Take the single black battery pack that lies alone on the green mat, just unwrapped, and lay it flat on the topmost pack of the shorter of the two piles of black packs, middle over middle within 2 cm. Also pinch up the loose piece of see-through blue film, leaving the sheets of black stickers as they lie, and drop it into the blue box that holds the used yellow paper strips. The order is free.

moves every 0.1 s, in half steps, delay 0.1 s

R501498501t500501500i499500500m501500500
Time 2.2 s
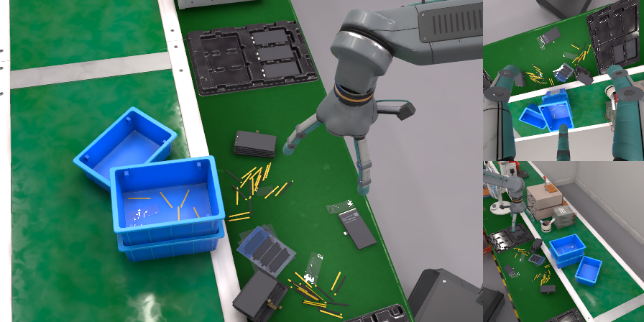C554 R548712411500600500446500416142t500418647i571541647m429541647e624633403

R497508503500506500500t500512500i490494500m510494500
R490524507500516500500
R482542510500530500500t500510499i491495499m509495499
R476554513500540500500t500507499i491495499m509495499
R472562515500548503500t500506500i490495500m510495500
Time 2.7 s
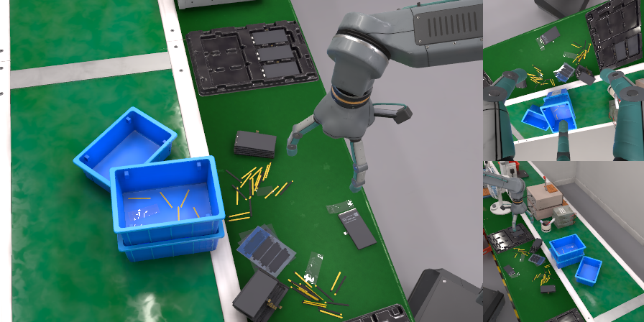C554 R546716412500600500439500421121t500431647i559534647m441534647e621635403

R472562515500552503500t500505500i490494500m510494500
R472564515500552503500t500506500i489494500m511494500
R474560516501552501500t500507500i490494500m510494500
R475560515500552500500t500508500i490494500m510494500
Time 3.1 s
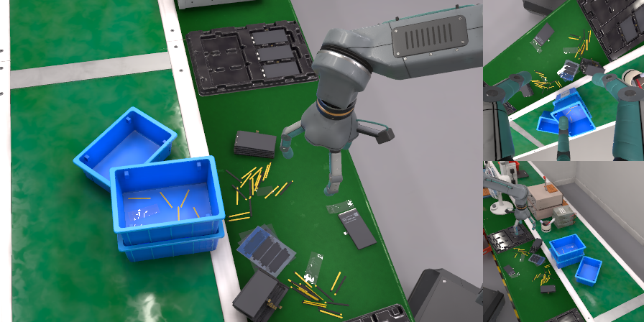C554 R542724414500600500422500437100t500438646i548528647m452528647e617638404

R475558515499552501500t500509500i490494500m510494500
R475556512499554501500t500509500i490494500m510494500
R476556513500552503500t500509500i490494500m510494500
R478554512500552503500t500511500i496497500m504497500
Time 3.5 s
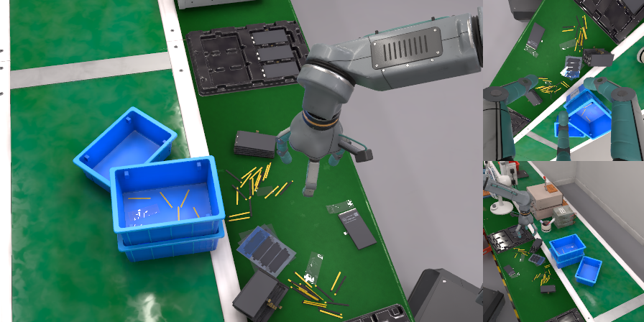C554 R537734416500600500407500464071t500450647i535520647m465520647e610644406

R478556512500552503500t500512500i496497500m504497500
R478554512500552503500t500512500
R479554510499554501500t500507498i487493496m513493496
R479554510499552501500t500504500i499500500m501500500
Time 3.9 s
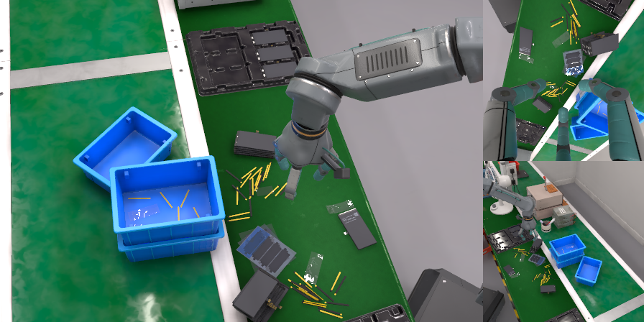C554 R534742417499600500401499487055t500462647i531517647m470517647e606647407

R479554510499552501500t500510497i488494496m512494496
R480556509500552503500t500500501i505503502m495503502
R482556510500554503500t500498501
R483556509500554503500
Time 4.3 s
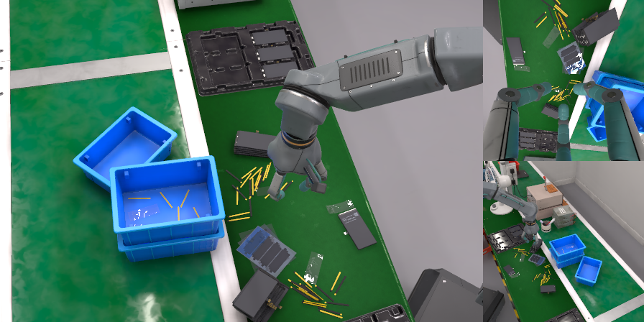C554 R531750419499600500401499514037t500471645i522513645m478513645e601652408

R483556509499552501500
R482558508499552501500
R482560508499552501500
R483562506500552503500
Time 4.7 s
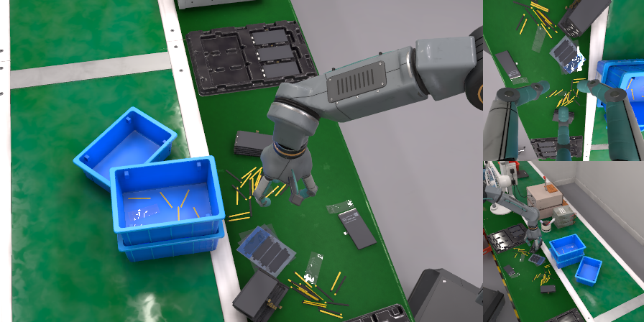C554 R528759420498600500409498541051t500466646i529517647m471517647e597658409

R485564505500552503500
R485564505500552503500
R485568505499552501500
R485570505499552501500
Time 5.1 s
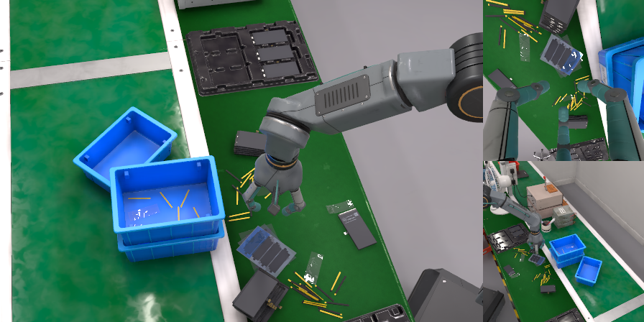C554 R525769421498600501423497564051t500466646i529517647m471517647e592664410

R485574505499552501500
R486574503500546503500
R489574503500534503500
R490564502500520503500
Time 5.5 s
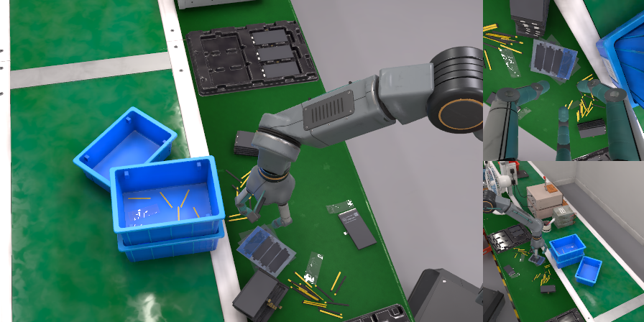C554 R522780421498600501443498582051t500466646i529517647m471517647e588672411

R493550502
R497534500
R500518500500502500500
R500506500
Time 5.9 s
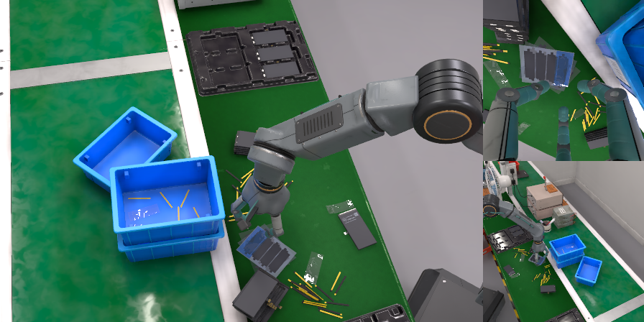C554 R521789421497600501450497587051t500466646i529517647m471517647e585679411

hold
hold
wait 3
R504496501
hold
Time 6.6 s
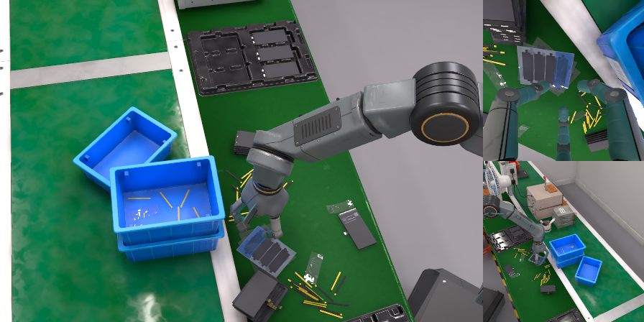C554 R520790421497600501451497587051t500466646i529517647m471517647e584680411

hold
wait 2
R501500501
R501504501
R501508501
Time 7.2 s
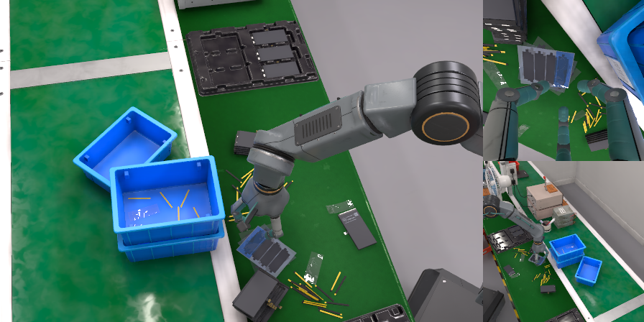C554 R521790421497600501451497587051t500466646i529517647m471517647e584679411

R500512500
R500514500
R499514501499500501500
R499514501
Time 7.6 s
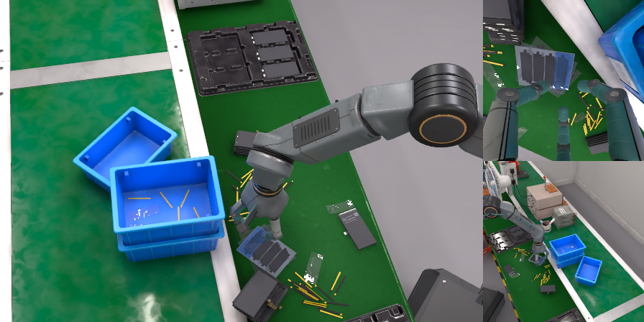C554 R520793421497600501451497587051t500466646i529517647m471517647e584681411

R500514503
R501514501
R501514501
R500514500
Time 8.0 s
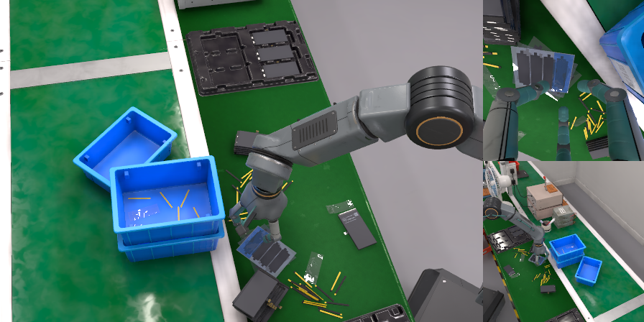C554 R520795422497600501451498587051t500466646i529517647m471517647e583683412

R500514500
R500514500
R500512500
R501512501
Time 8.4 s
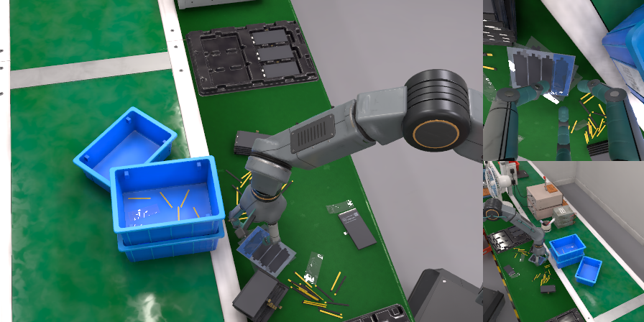C554 R520797422497600501451498587051t500466646i529517647m471517647e582684412

R501510501
R503508500
R503506500
R503504500
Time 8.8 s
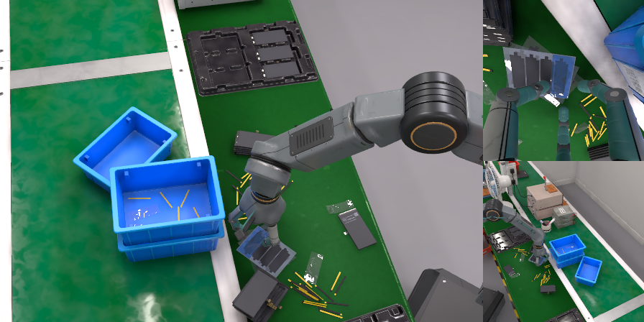C554 R520799422497600501451498587051t500466646i529517647m471517647e582686412

R503504500500498500500
R501502501
R501502501
R501502501
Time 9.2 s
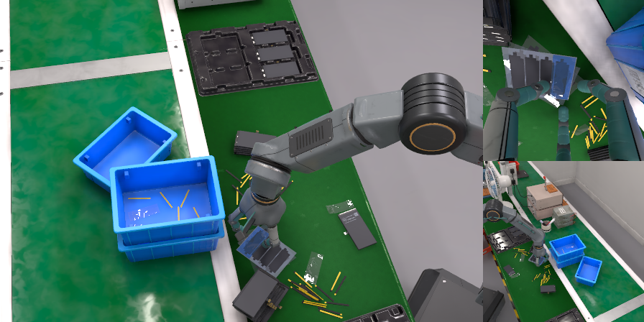C554 R520800422497600501450498587051t500466646i529517647m471517647e582687412

R501504501
hold
R501502501
R503502500
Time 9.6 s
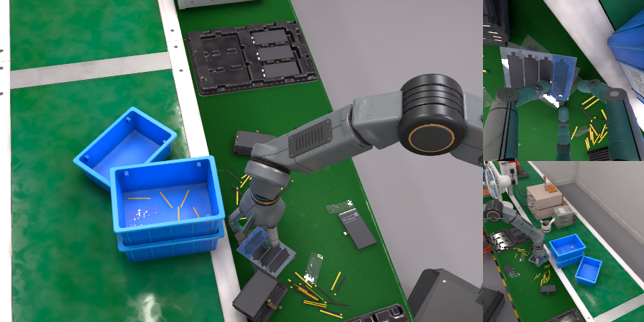C554 R520801422497600501450498587051t500466646i529517647m471517647e581687412

R503504500
R501498501
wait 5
R501498501
R499498504
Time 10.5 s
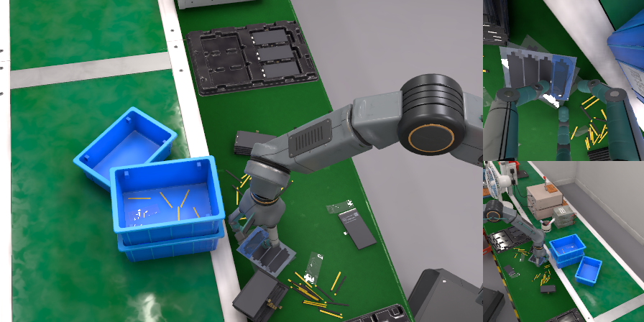C554 R520801422497600501450498587051t500466646i529517647m471517647e581687412

R497498509
R495498511
R492500514t500500501
R492498514
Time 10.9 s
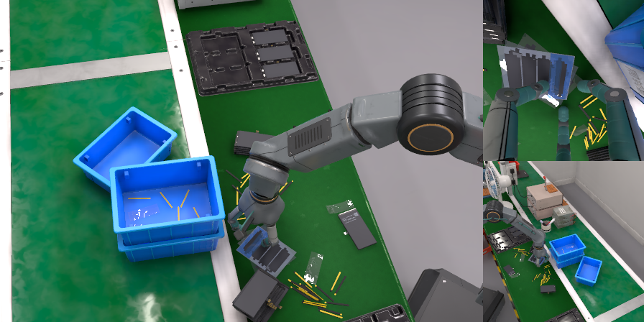C554 R519801423497600501450498587051t500466647i529517647m471517647e581688413

R492500514
R493500513t500501500
R493502513499500499500
R495502511497500497500
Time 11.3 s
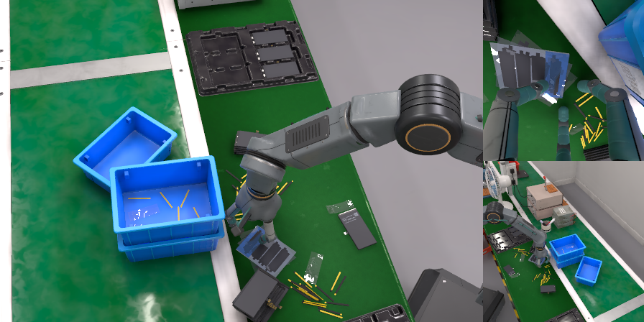C554 R518800425497600500450498587052t500465647i529517647m471517647e581690414

R497502509496500496500
R499502507496500493500t500502499
hold
hold
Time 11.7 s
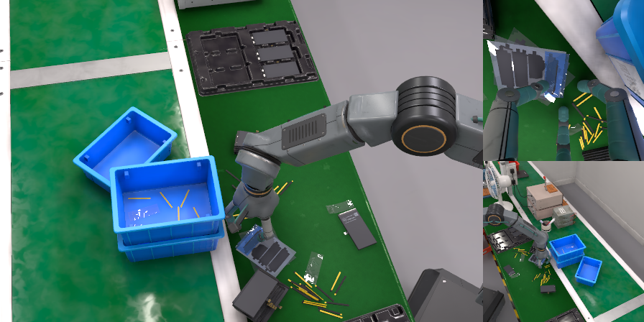C554 R517801426500600498450501587051t500466647i529517647m471517647e581692415

hold
hold
hold
R501500501t500505500i495497500m505497500
R500500503
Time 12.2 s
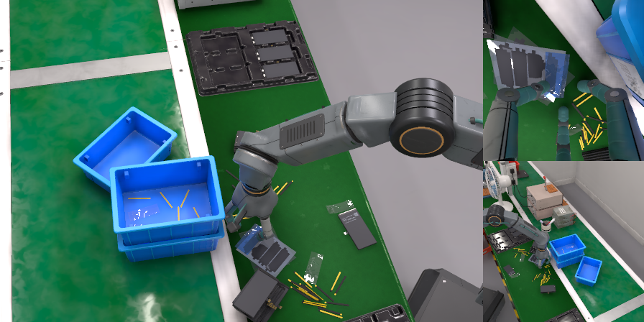C554 R517801426501600498450502587051t500467646i529517647m471517647e580693415

R499500504i495497500m505497500
Rt500505500i495497500m505497500
R497502506500500500500i495497500m505497500
Rt500505500i495497500m505497500
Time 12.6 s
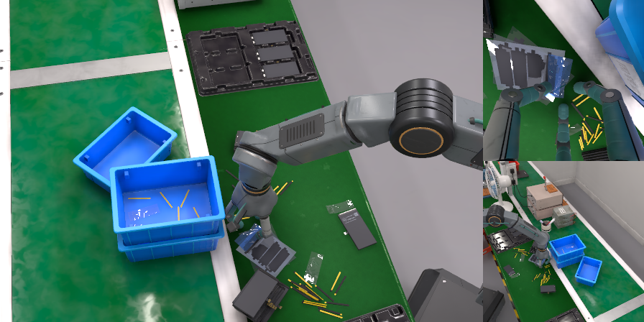C554 R517801426501600498450503587038t500471647i523513647m477513647e580694415

R497502506t500505500i495497500m505497500
R500502506t500505500i495497500m505497500
R500502506t500506500i495497500m505497500
R500504506t500506500i495497500m505497500
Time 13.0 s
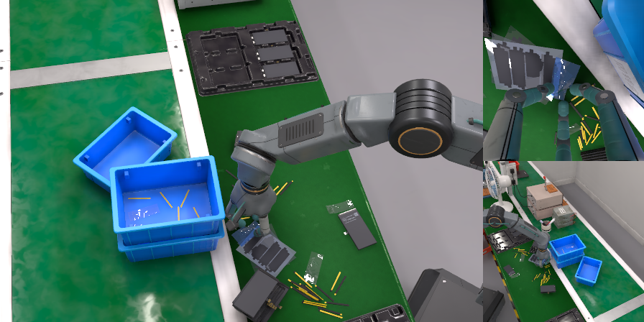C554 R516801427501600497450503587025t500476647i516509647m484509647e580695416

R500504506t500506500i495497500m505497500
R499504504t500506500i495497500m505497500
R499504504t500506500i495497500m505497500
R499504504t500506499i495497499m505497499
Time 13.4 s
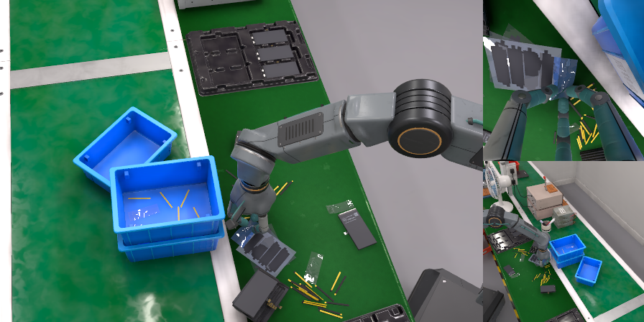C554 R516801427501600497450503587013t500482647i511507647m489506647e580695416

R499504504t500506499i494497499m506497499
R500504506t500505500i494497500m505497500
R500502506t500504500i495497500m504498500
Rt500504500i495497499m505497499
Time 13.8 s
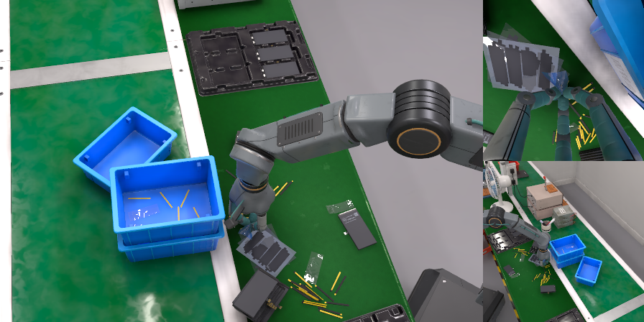C554 R516801428501600498450503587001t500488647i507503647m494503647e580696416

Rt500505500i494497499m506497499
Rt500506499
Rt500505497i492497496m506497496
Rt500511495i486494492m513493492
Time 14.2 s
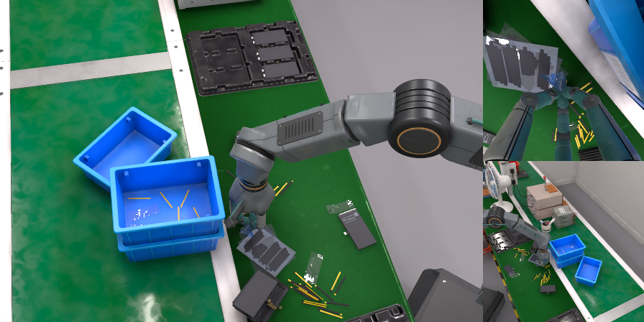C554 R516801428501600498450502587000t500489648i506502649m495502648e580695416

Rt500515492i481491488m518491488
hold
hold
R503498500
R504492501
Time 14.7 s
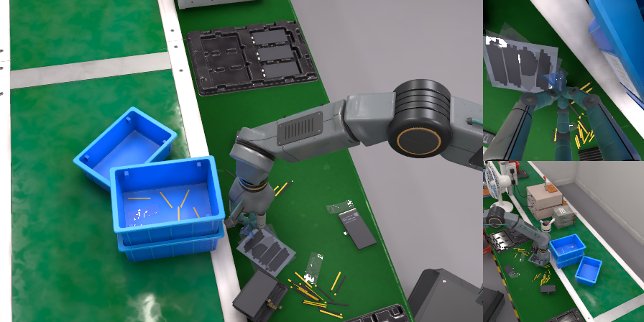C554 R516801428501600498450502587000t500489648i506502648m495502648e580695416

R506482503500498500500
R509470503500492500500
R516458501501482501500
R523452502501470501500
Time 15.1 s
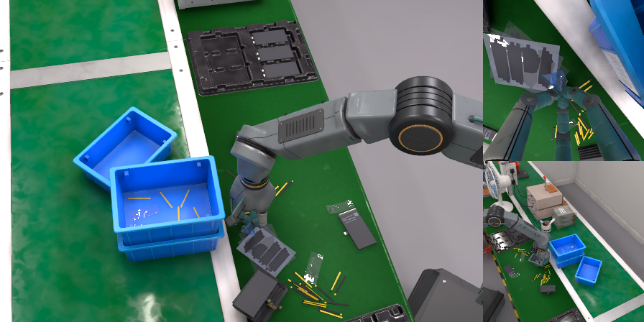C554 R516799429501600498449502586000t500489648i506502648m495502648e580694417

R526454502503468503500
R524460504501470501500
R517472502501480501500
hold
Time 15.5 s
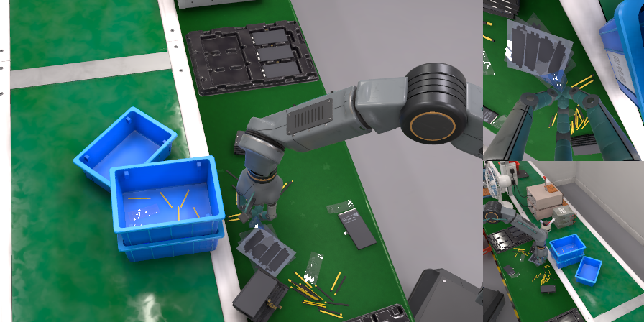C554 R519792429500600499436501577000t500489648i506502648m495502648e583686416

hold
hold
hold
R503486500
R503470500
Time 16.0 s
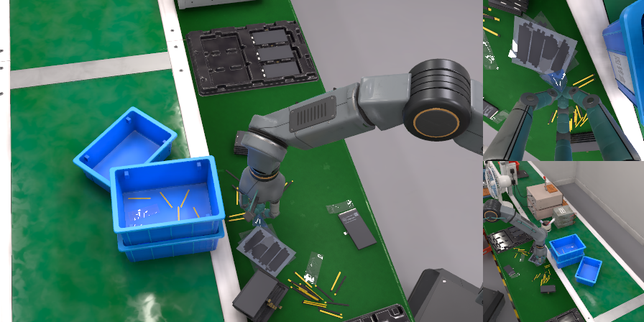C554 R520791429500600499433501575000t500489648i506502648m495502648e584683416

R503448500
R503428500
R501404501
R501386501500500503500
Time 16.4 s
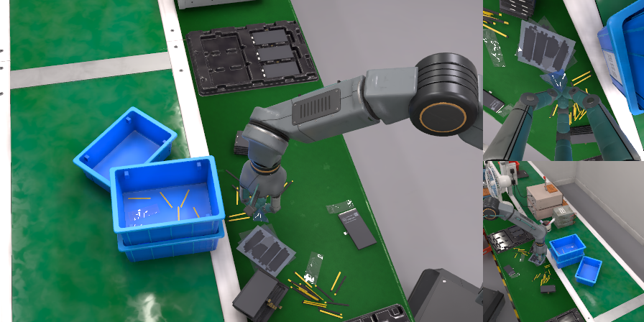C554 R520784429500600499434500575000t500489648i506502648m495502648e585680416

R499368499502500510500
R493360499503500517500
R470366494506500522500
R442382491505500527500
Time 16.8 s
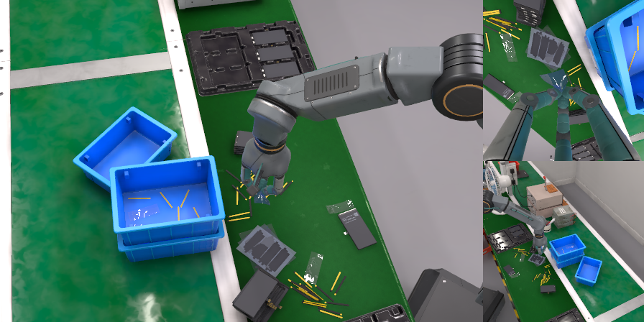C554 R518762429493600501434495575000t500489648i506502648m495502648e592665414

R408416487506500528500
R384446483505500530500
R368474482506500531500
R365490482505500532500
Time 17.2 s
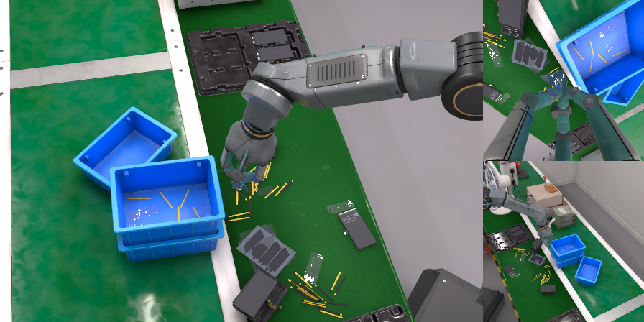C554 R505752427481598503435485574000t500489648i506502648m495502648e592665412

R372506483505500530500
R386518486505500527500
R413534489503500523500
R439544492502500518500
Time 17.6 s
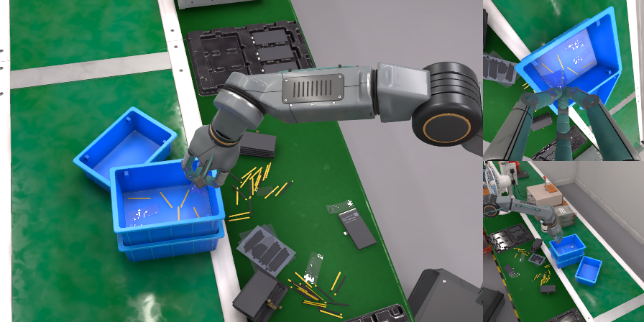C554 R486753424467594506438474574000t500489648i506502648m495502648e584679410

R466544495503498514500
R483538498502500510500
R494524500
hold
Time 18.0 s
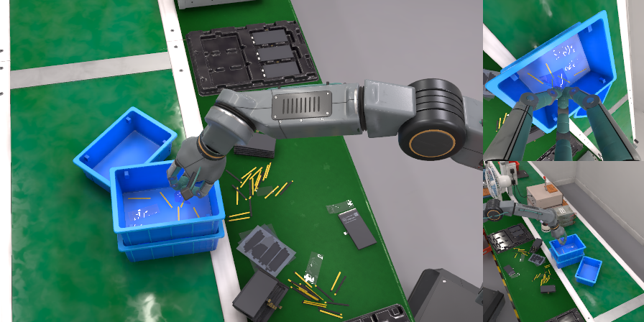C554 R480760423461592507440469573000t500489648i506502648m495502648e581687409

R501502501500500503500
hold
hold
hold
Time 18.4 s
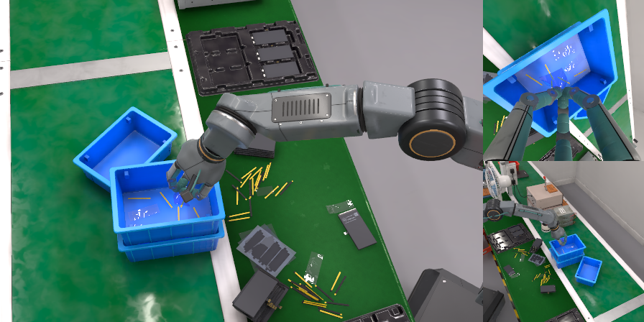C554 R479761424460591507440468573000t500489648i506502648m495502648e581687409

hold
Rt500507495i490495492m509495493
Rt500494498i505504497m494504497
Rt500485499i516511499m483511499
Rt500484500i518512500m481512500
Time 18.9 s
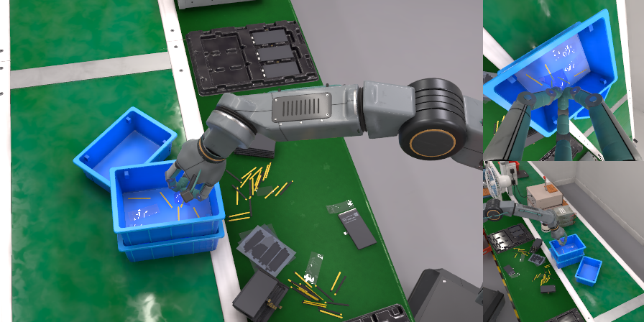C554 R479761424460591507440468573009t500484646i510505646m491505645e581687409

Ri514509501m486509501
Rt500496500i506504500m494504500
Rm498501500
hold
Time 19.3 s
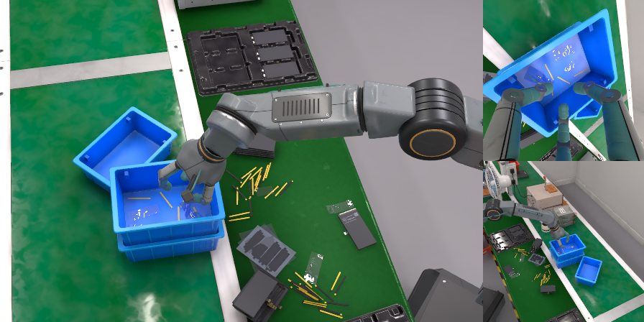C554 R479761424460591507440468573037t500473646i523514647m477513646e581687409

Rt500501500
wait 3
R503492500
R503486500
R503476500
R503468500
R501460501
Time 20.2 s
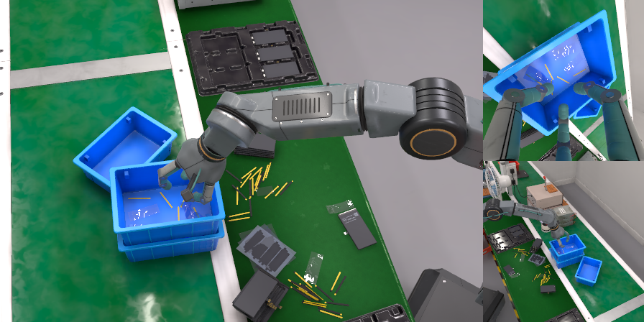C554 R479759423460591507440468573037t500474646i523514646m477513646e582686409

R501458501
R501462501
R503468503
hold
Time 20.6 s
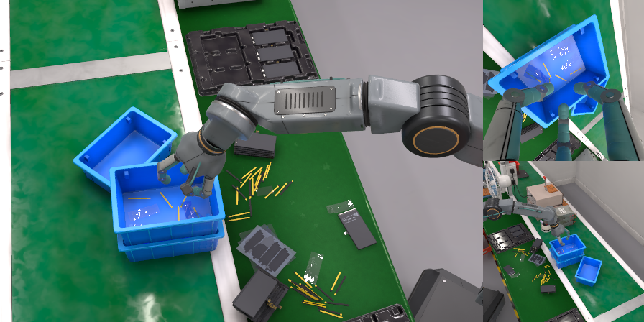C554 R479754424460591507440468573037t500474646i523514646m477513646e582685409

hold
R503494500
hold
hold
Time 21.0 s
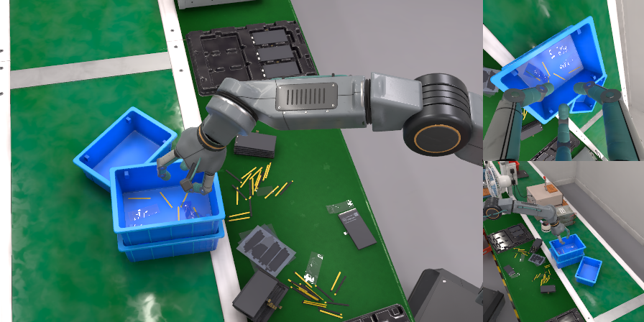C554 R479752424460591507440468573037t500474646i523514646m477513646e582684409

R503496500
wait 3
Rt500497501i502501501m498501501
R503496500t500484504i514508504m486508504
Rt500464505i531517505m469518505
Rt500455501i541523500m459523500
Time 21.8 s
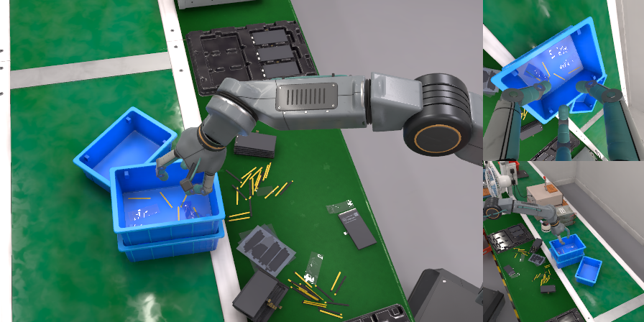C554 R479752423460591507440468573069t500457651i536521651m464521651e582684409

Rt500462496i535520496m465520496
Rt500478495
hold
hold
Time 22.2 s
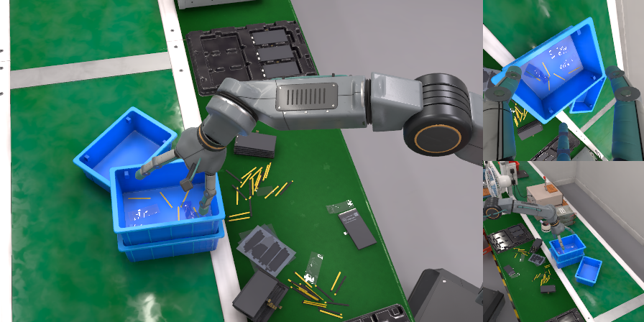C554 R479752423460591507440468573142t500420647i570540648m430540648e582684409

hold
hold
R521496501499500499500t500513500i490494500m510494500
R541496500498502496500t500512500
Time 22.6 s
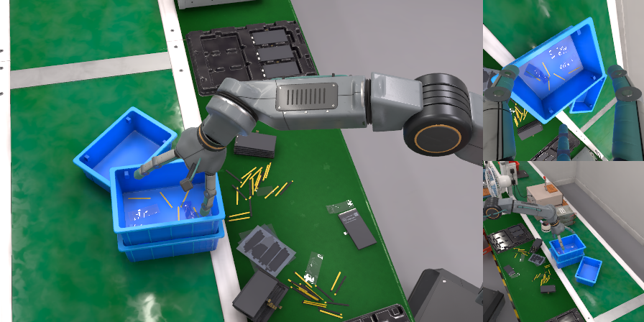C554 R480752423460591507440468573142t500421647i569539648m432539647e582684409

R569496500497504494500t500510499i492495499m509495499
R593496498496506493500t500506499i492496499m508496499
R617496496494508489500t500506499i491495499m509495499
R634496495493510485500t500505500i490495500m510494500
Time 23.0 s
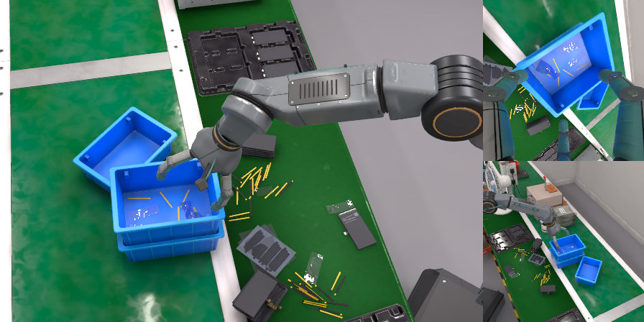C554 R491752423463593506441471575113t500434646i556532647m444532647e589670409

R647496494491510483500t500506500i490494500m510494500
R653500496491512480500t500507500i490494500m511494500
R656510496491512480500t500508500i490494500m510494500
R653522496491514480500t500508500i490494498m510494497
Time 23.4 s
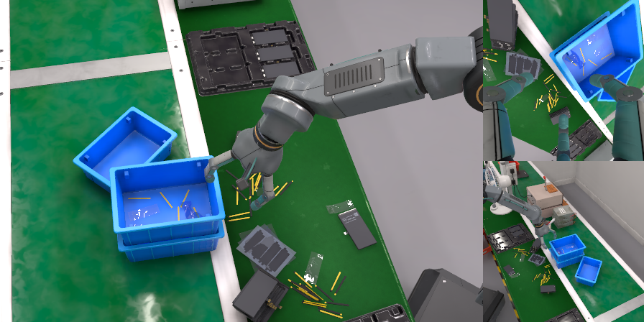C554 R513752422471596504443479580089t500442646i544525647m457525646e600654409

R648538495492514479500t500508500i490494494m510494493
R643554495492514479500t500508500i496498498m505497497
R637568495492514479500t500509500i496498496m503498497
R631580495492514479500t500512493
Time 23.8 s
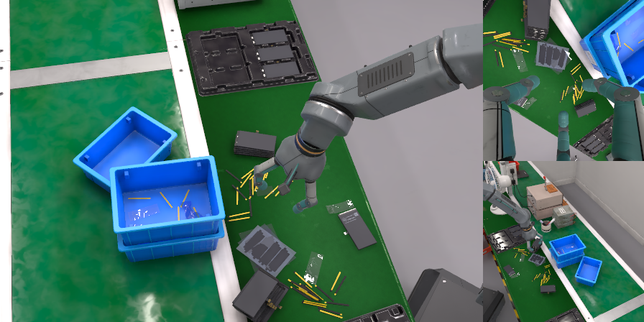C554 R535759421481598502448488584069t500453646i535521643m466520642e606647410

R627588497492514479500t500502500i495497498m505497498
R624590497492514479500t500502498i499500499m500500499
R623592496494512480500t500503500i498499499m502499499
R620590496494512480500t500509497i494496498m506497498
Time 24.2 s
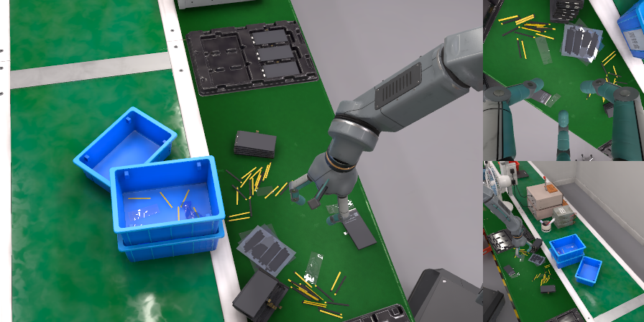C554 R554773421491600499453497588061t500459644i532519640m468518640e606648412

R614586496495510482500t500502498i501500500m500501500
R605578498497510486500t500500497m497502500
R590566498497508489500
R576554498
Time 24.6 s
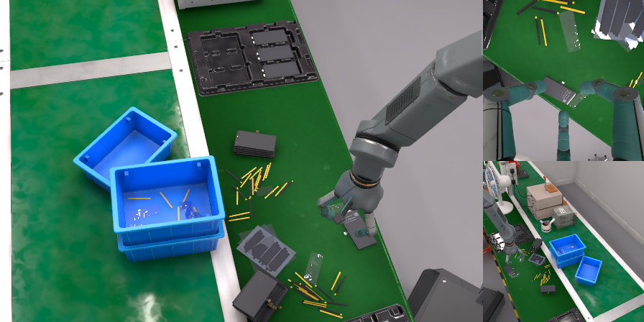C554 R569784420499600497457502590058t500462641i532518640m468519640e604651414

R558542497500504494500i501501500
R542530499
R525516499
R514508500
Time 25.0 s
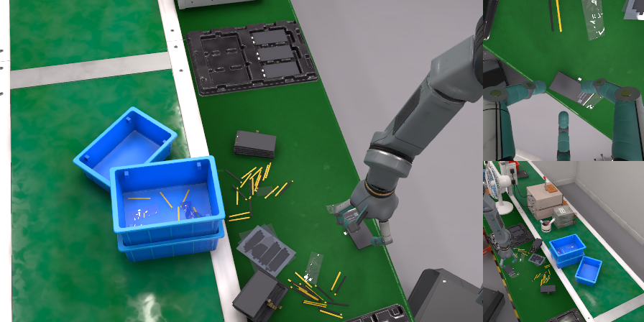C554 R577791420501600497459503591060t500462640i533519640m467519640e602654415

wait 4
R501498501
hold
R500500503
hold
hold
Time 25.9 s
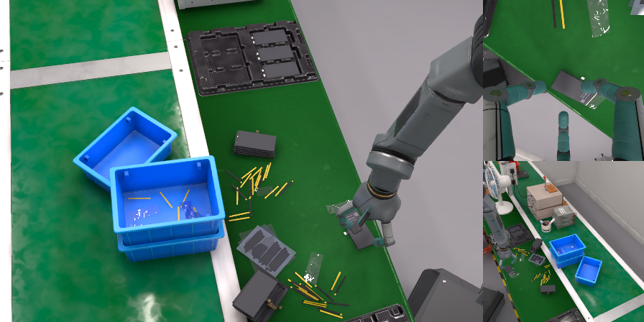C554 R578792420502600497459503591060t500462640i533519640m467519640e601654416

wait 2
R501506499
R501514499
R503526497497500500500
R503534497
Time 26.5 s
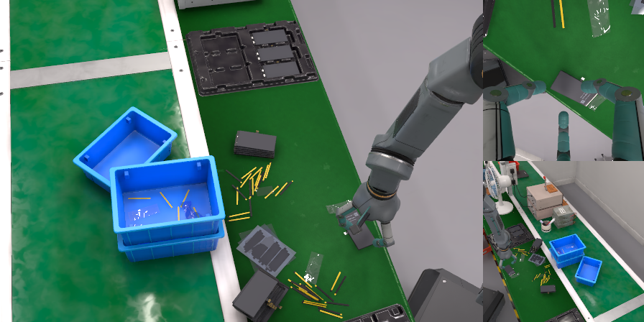C554 R578793420502600497459503591060t500462640i533519640m467519640e600655416

R503538497
R501538499
R501534499
R500530500
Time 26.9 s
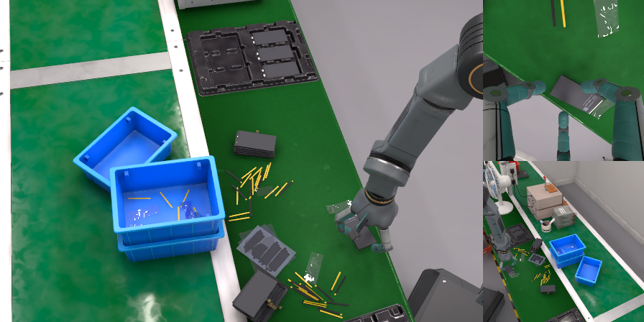C554 R578798419502600496459504591060t500462640i533519640m467520640e597659417

R500524500
R500518500
R501510501
hold
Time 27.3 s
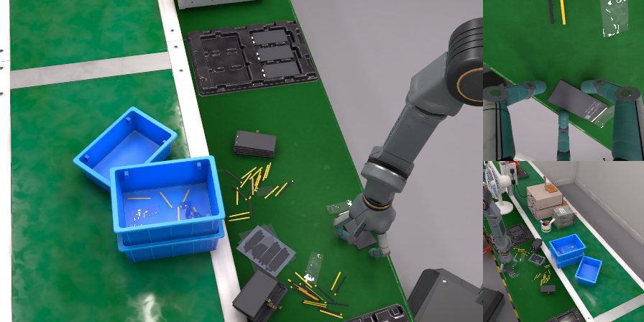C554 R578803419502600496459504591060t500462640i533519640m467520640e594663417

hold
Rm500500501
hold
hold
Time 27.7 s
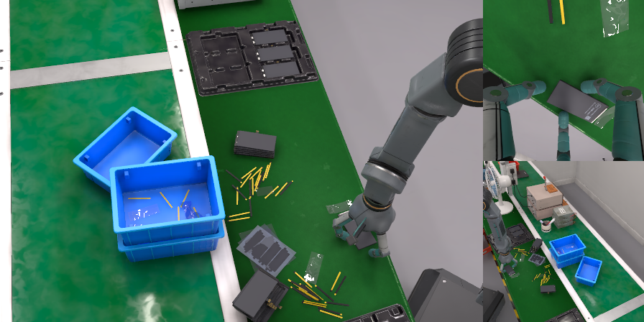C554 R578803419501600496459504591060t500462640i533519640m467519639e594663417

R503506500t500506496i490495493m510494493
Rt500510496i498499500m502499500
R500508500t500504499i496498499m504497499
Rt500501501i497499501m503498501
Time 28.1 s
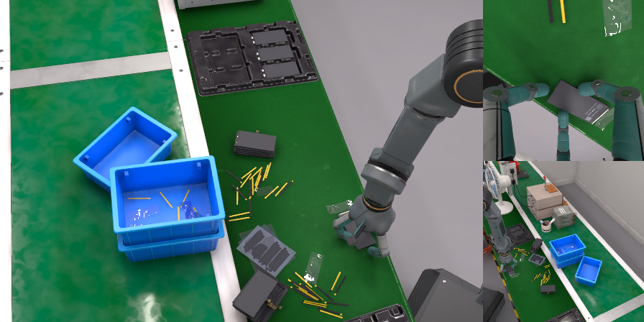C554 R578804419501600496459504591049t500469637i529516637m471517637e594664417

R501506499t500499500i497499499m503498499
Ri497499499
hold
hold
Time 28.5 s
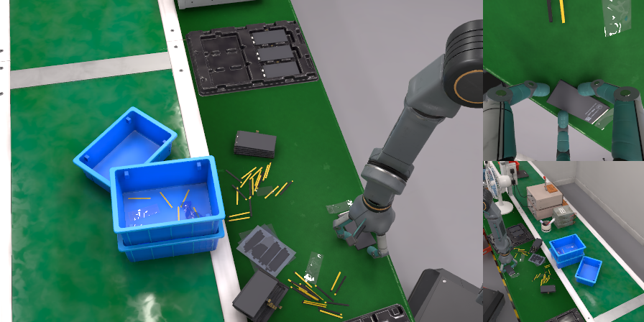C554 R578804419501600497459504591049t500468637i529516637m471516636e594664417

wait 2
R501498499
R503490500
R503478500
R501462501m504499500
R499444504500496500500t500502498i495498497m506498497
R496432507500490500500
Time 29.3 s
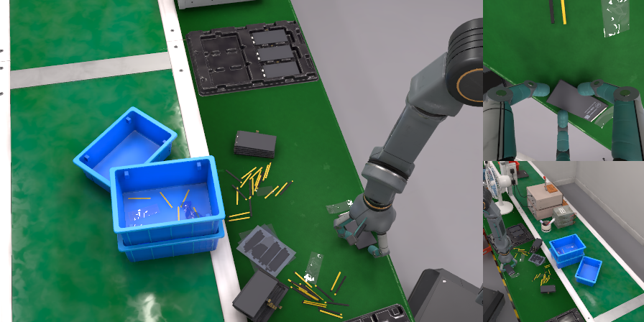C554 R578801419502600496459504591049t500468637i529516637m471515637e596661417

R485422519500482500500
R474420533500474500500
R452432556500466500500
R437450578500460500500
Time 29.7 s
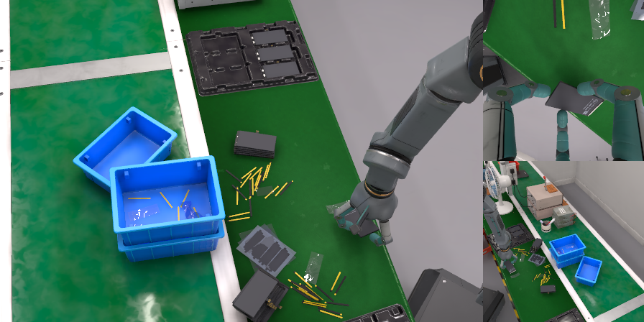C554 R577791421502600496453504588047t500470635i529515636m471514636e601654417

R419470597501456501500
R411484608501450501500
R406492613501448501500
R405498614501446501500
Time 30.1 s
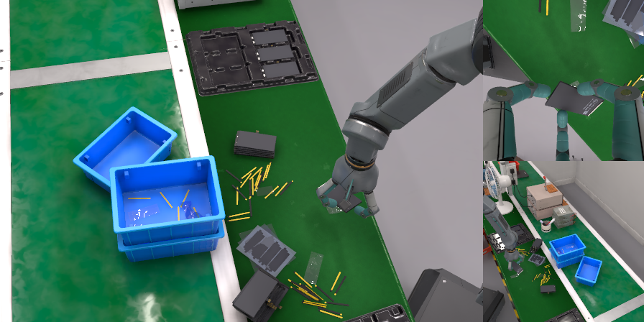C554 R564785436502600497432504573047t500470635i529515636m471514636e602657425

R405498614500446500500
R407498615501446501500
R407498615501446501500
R407500615501448501500
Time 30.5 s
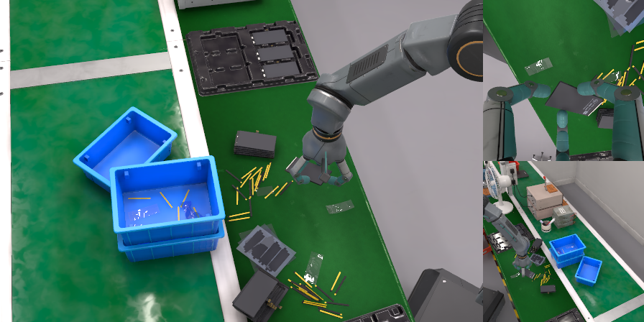C554 R549785453503600497414504551047t500470635i529515636m471514636e597667433

R409500610501452501500
R415500601501456501500
R424502591501462501500
R435506579501470501500
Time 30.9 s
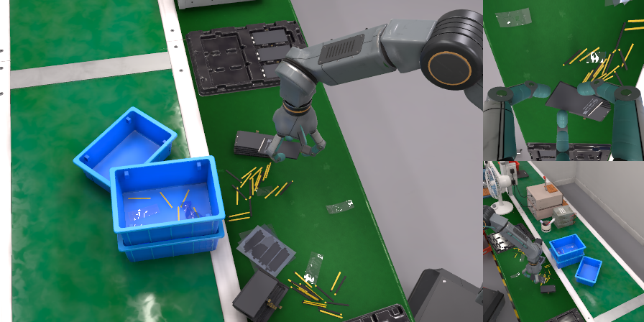C554 R536785469504600498404504528047t500470635i529515636m471514636e592683440

R448514563501478501500
R462522549501486501500
R475526532
R486524517
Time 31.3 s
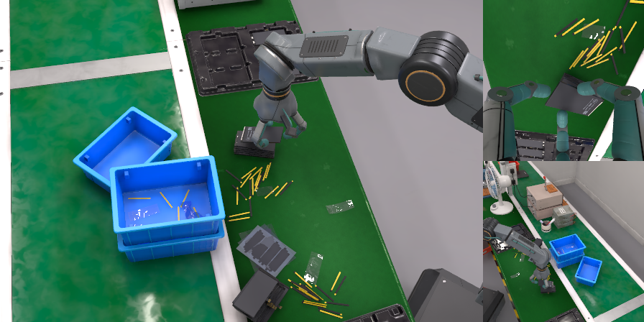C554 R528788479504600499402504517047t500470635i529515636m471514636e590699444

R495516509
hold
R501502501
hold
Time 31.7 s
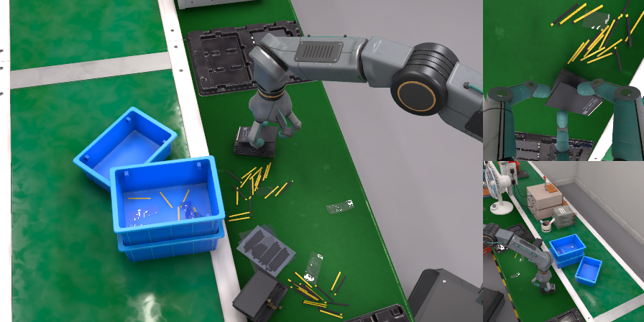C554 R526791481504600499401504516047t500470635i529515636m471514636e589702445

R501498499500500500500
hold
hold
hold
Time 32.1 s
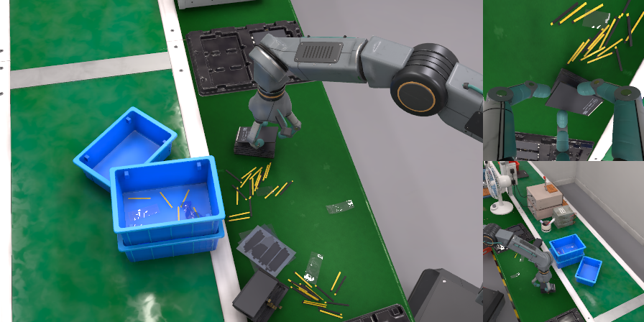C554 R526791480504600499401504516047t500470635i529515636m471514636e589702445

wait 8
R503502500
R501510499
R501518499
R500524500
R500524500
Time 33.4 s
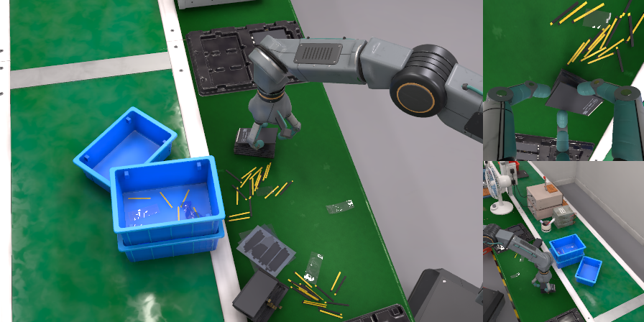C554 R526793480504600499401504516047t500470635i529515636m471514636e589704445

R501524499
R500518497
R500514497
hold
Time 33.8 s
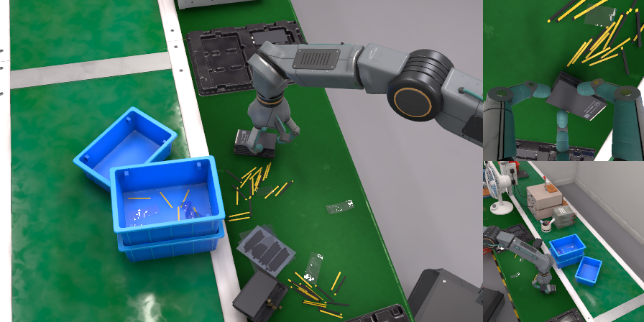C554 R526796480504600499401504516047t500470635i529515636m471514636e588707445

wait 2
R503500500
hold
Rm505500498
R501494501t500498502i498501501m502501501
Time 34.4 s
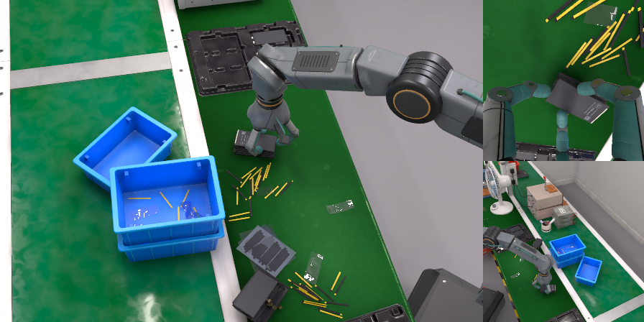C554 R526797480504600499401504516047t500470635i529515636m471514636e588707445

R501490501t500494505i502503504m498504504
R501484501t500492505i505505505m495505505
R501478499m495505504
R501468499m497502502
R500456500
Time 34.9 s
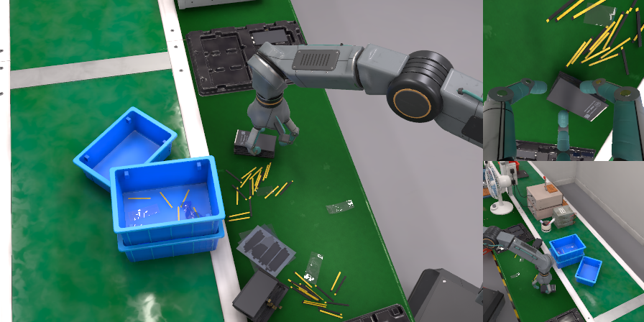C554 R526796480504600499401504516059t500463640i533519640m467519640e588707445

R499436501
R499418501
R500402500t500499501
R499394499
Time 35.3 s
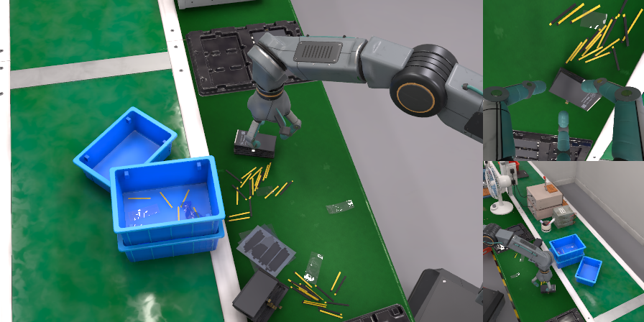C554 R525788480504600499401504516061t500462640i534520641m466519641e589702444

R499400499
R500416500
R500444500
hold
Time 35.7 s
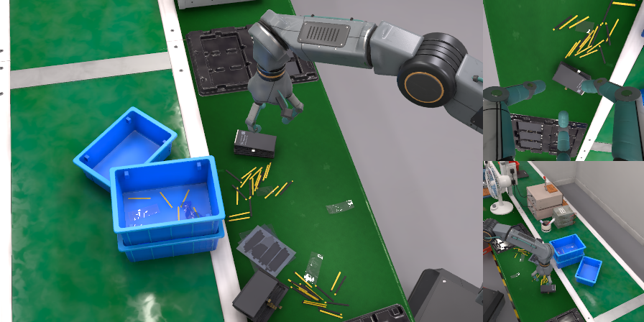C554 R525773480503600499401503516062t500461641i534520641m466519641e590694443

hold
hold
hold
hold
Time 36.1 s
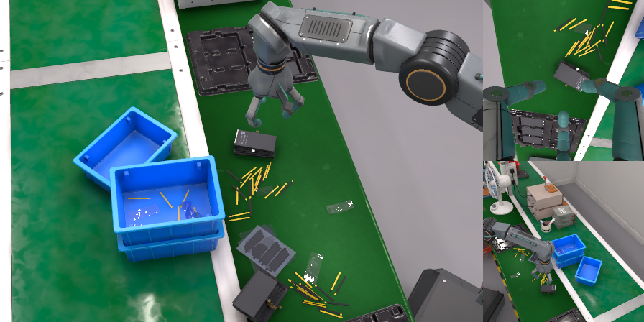C554 R525770480504600499401504516062t500461641i534520641m466519641e590693443

hold
hold
hold
hold
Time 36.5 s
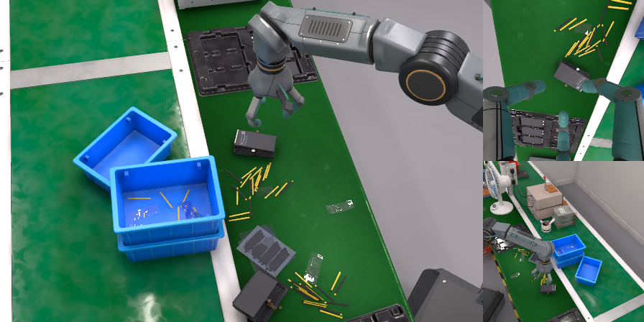C554 R525770480504600499401504516062t500461641i534520641m466519641e590693443

hold
hold
hold
hold
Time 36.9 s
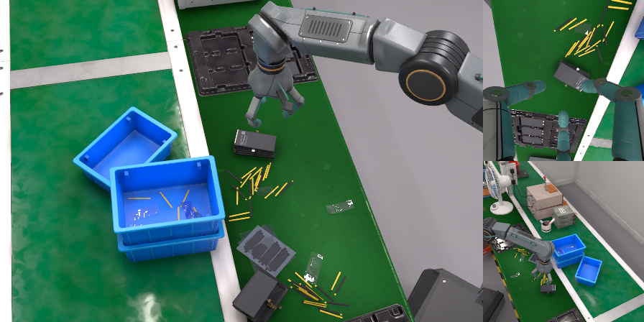C554 R525770480504600499401504516062t500461641i534520641m466519641e590693443

done
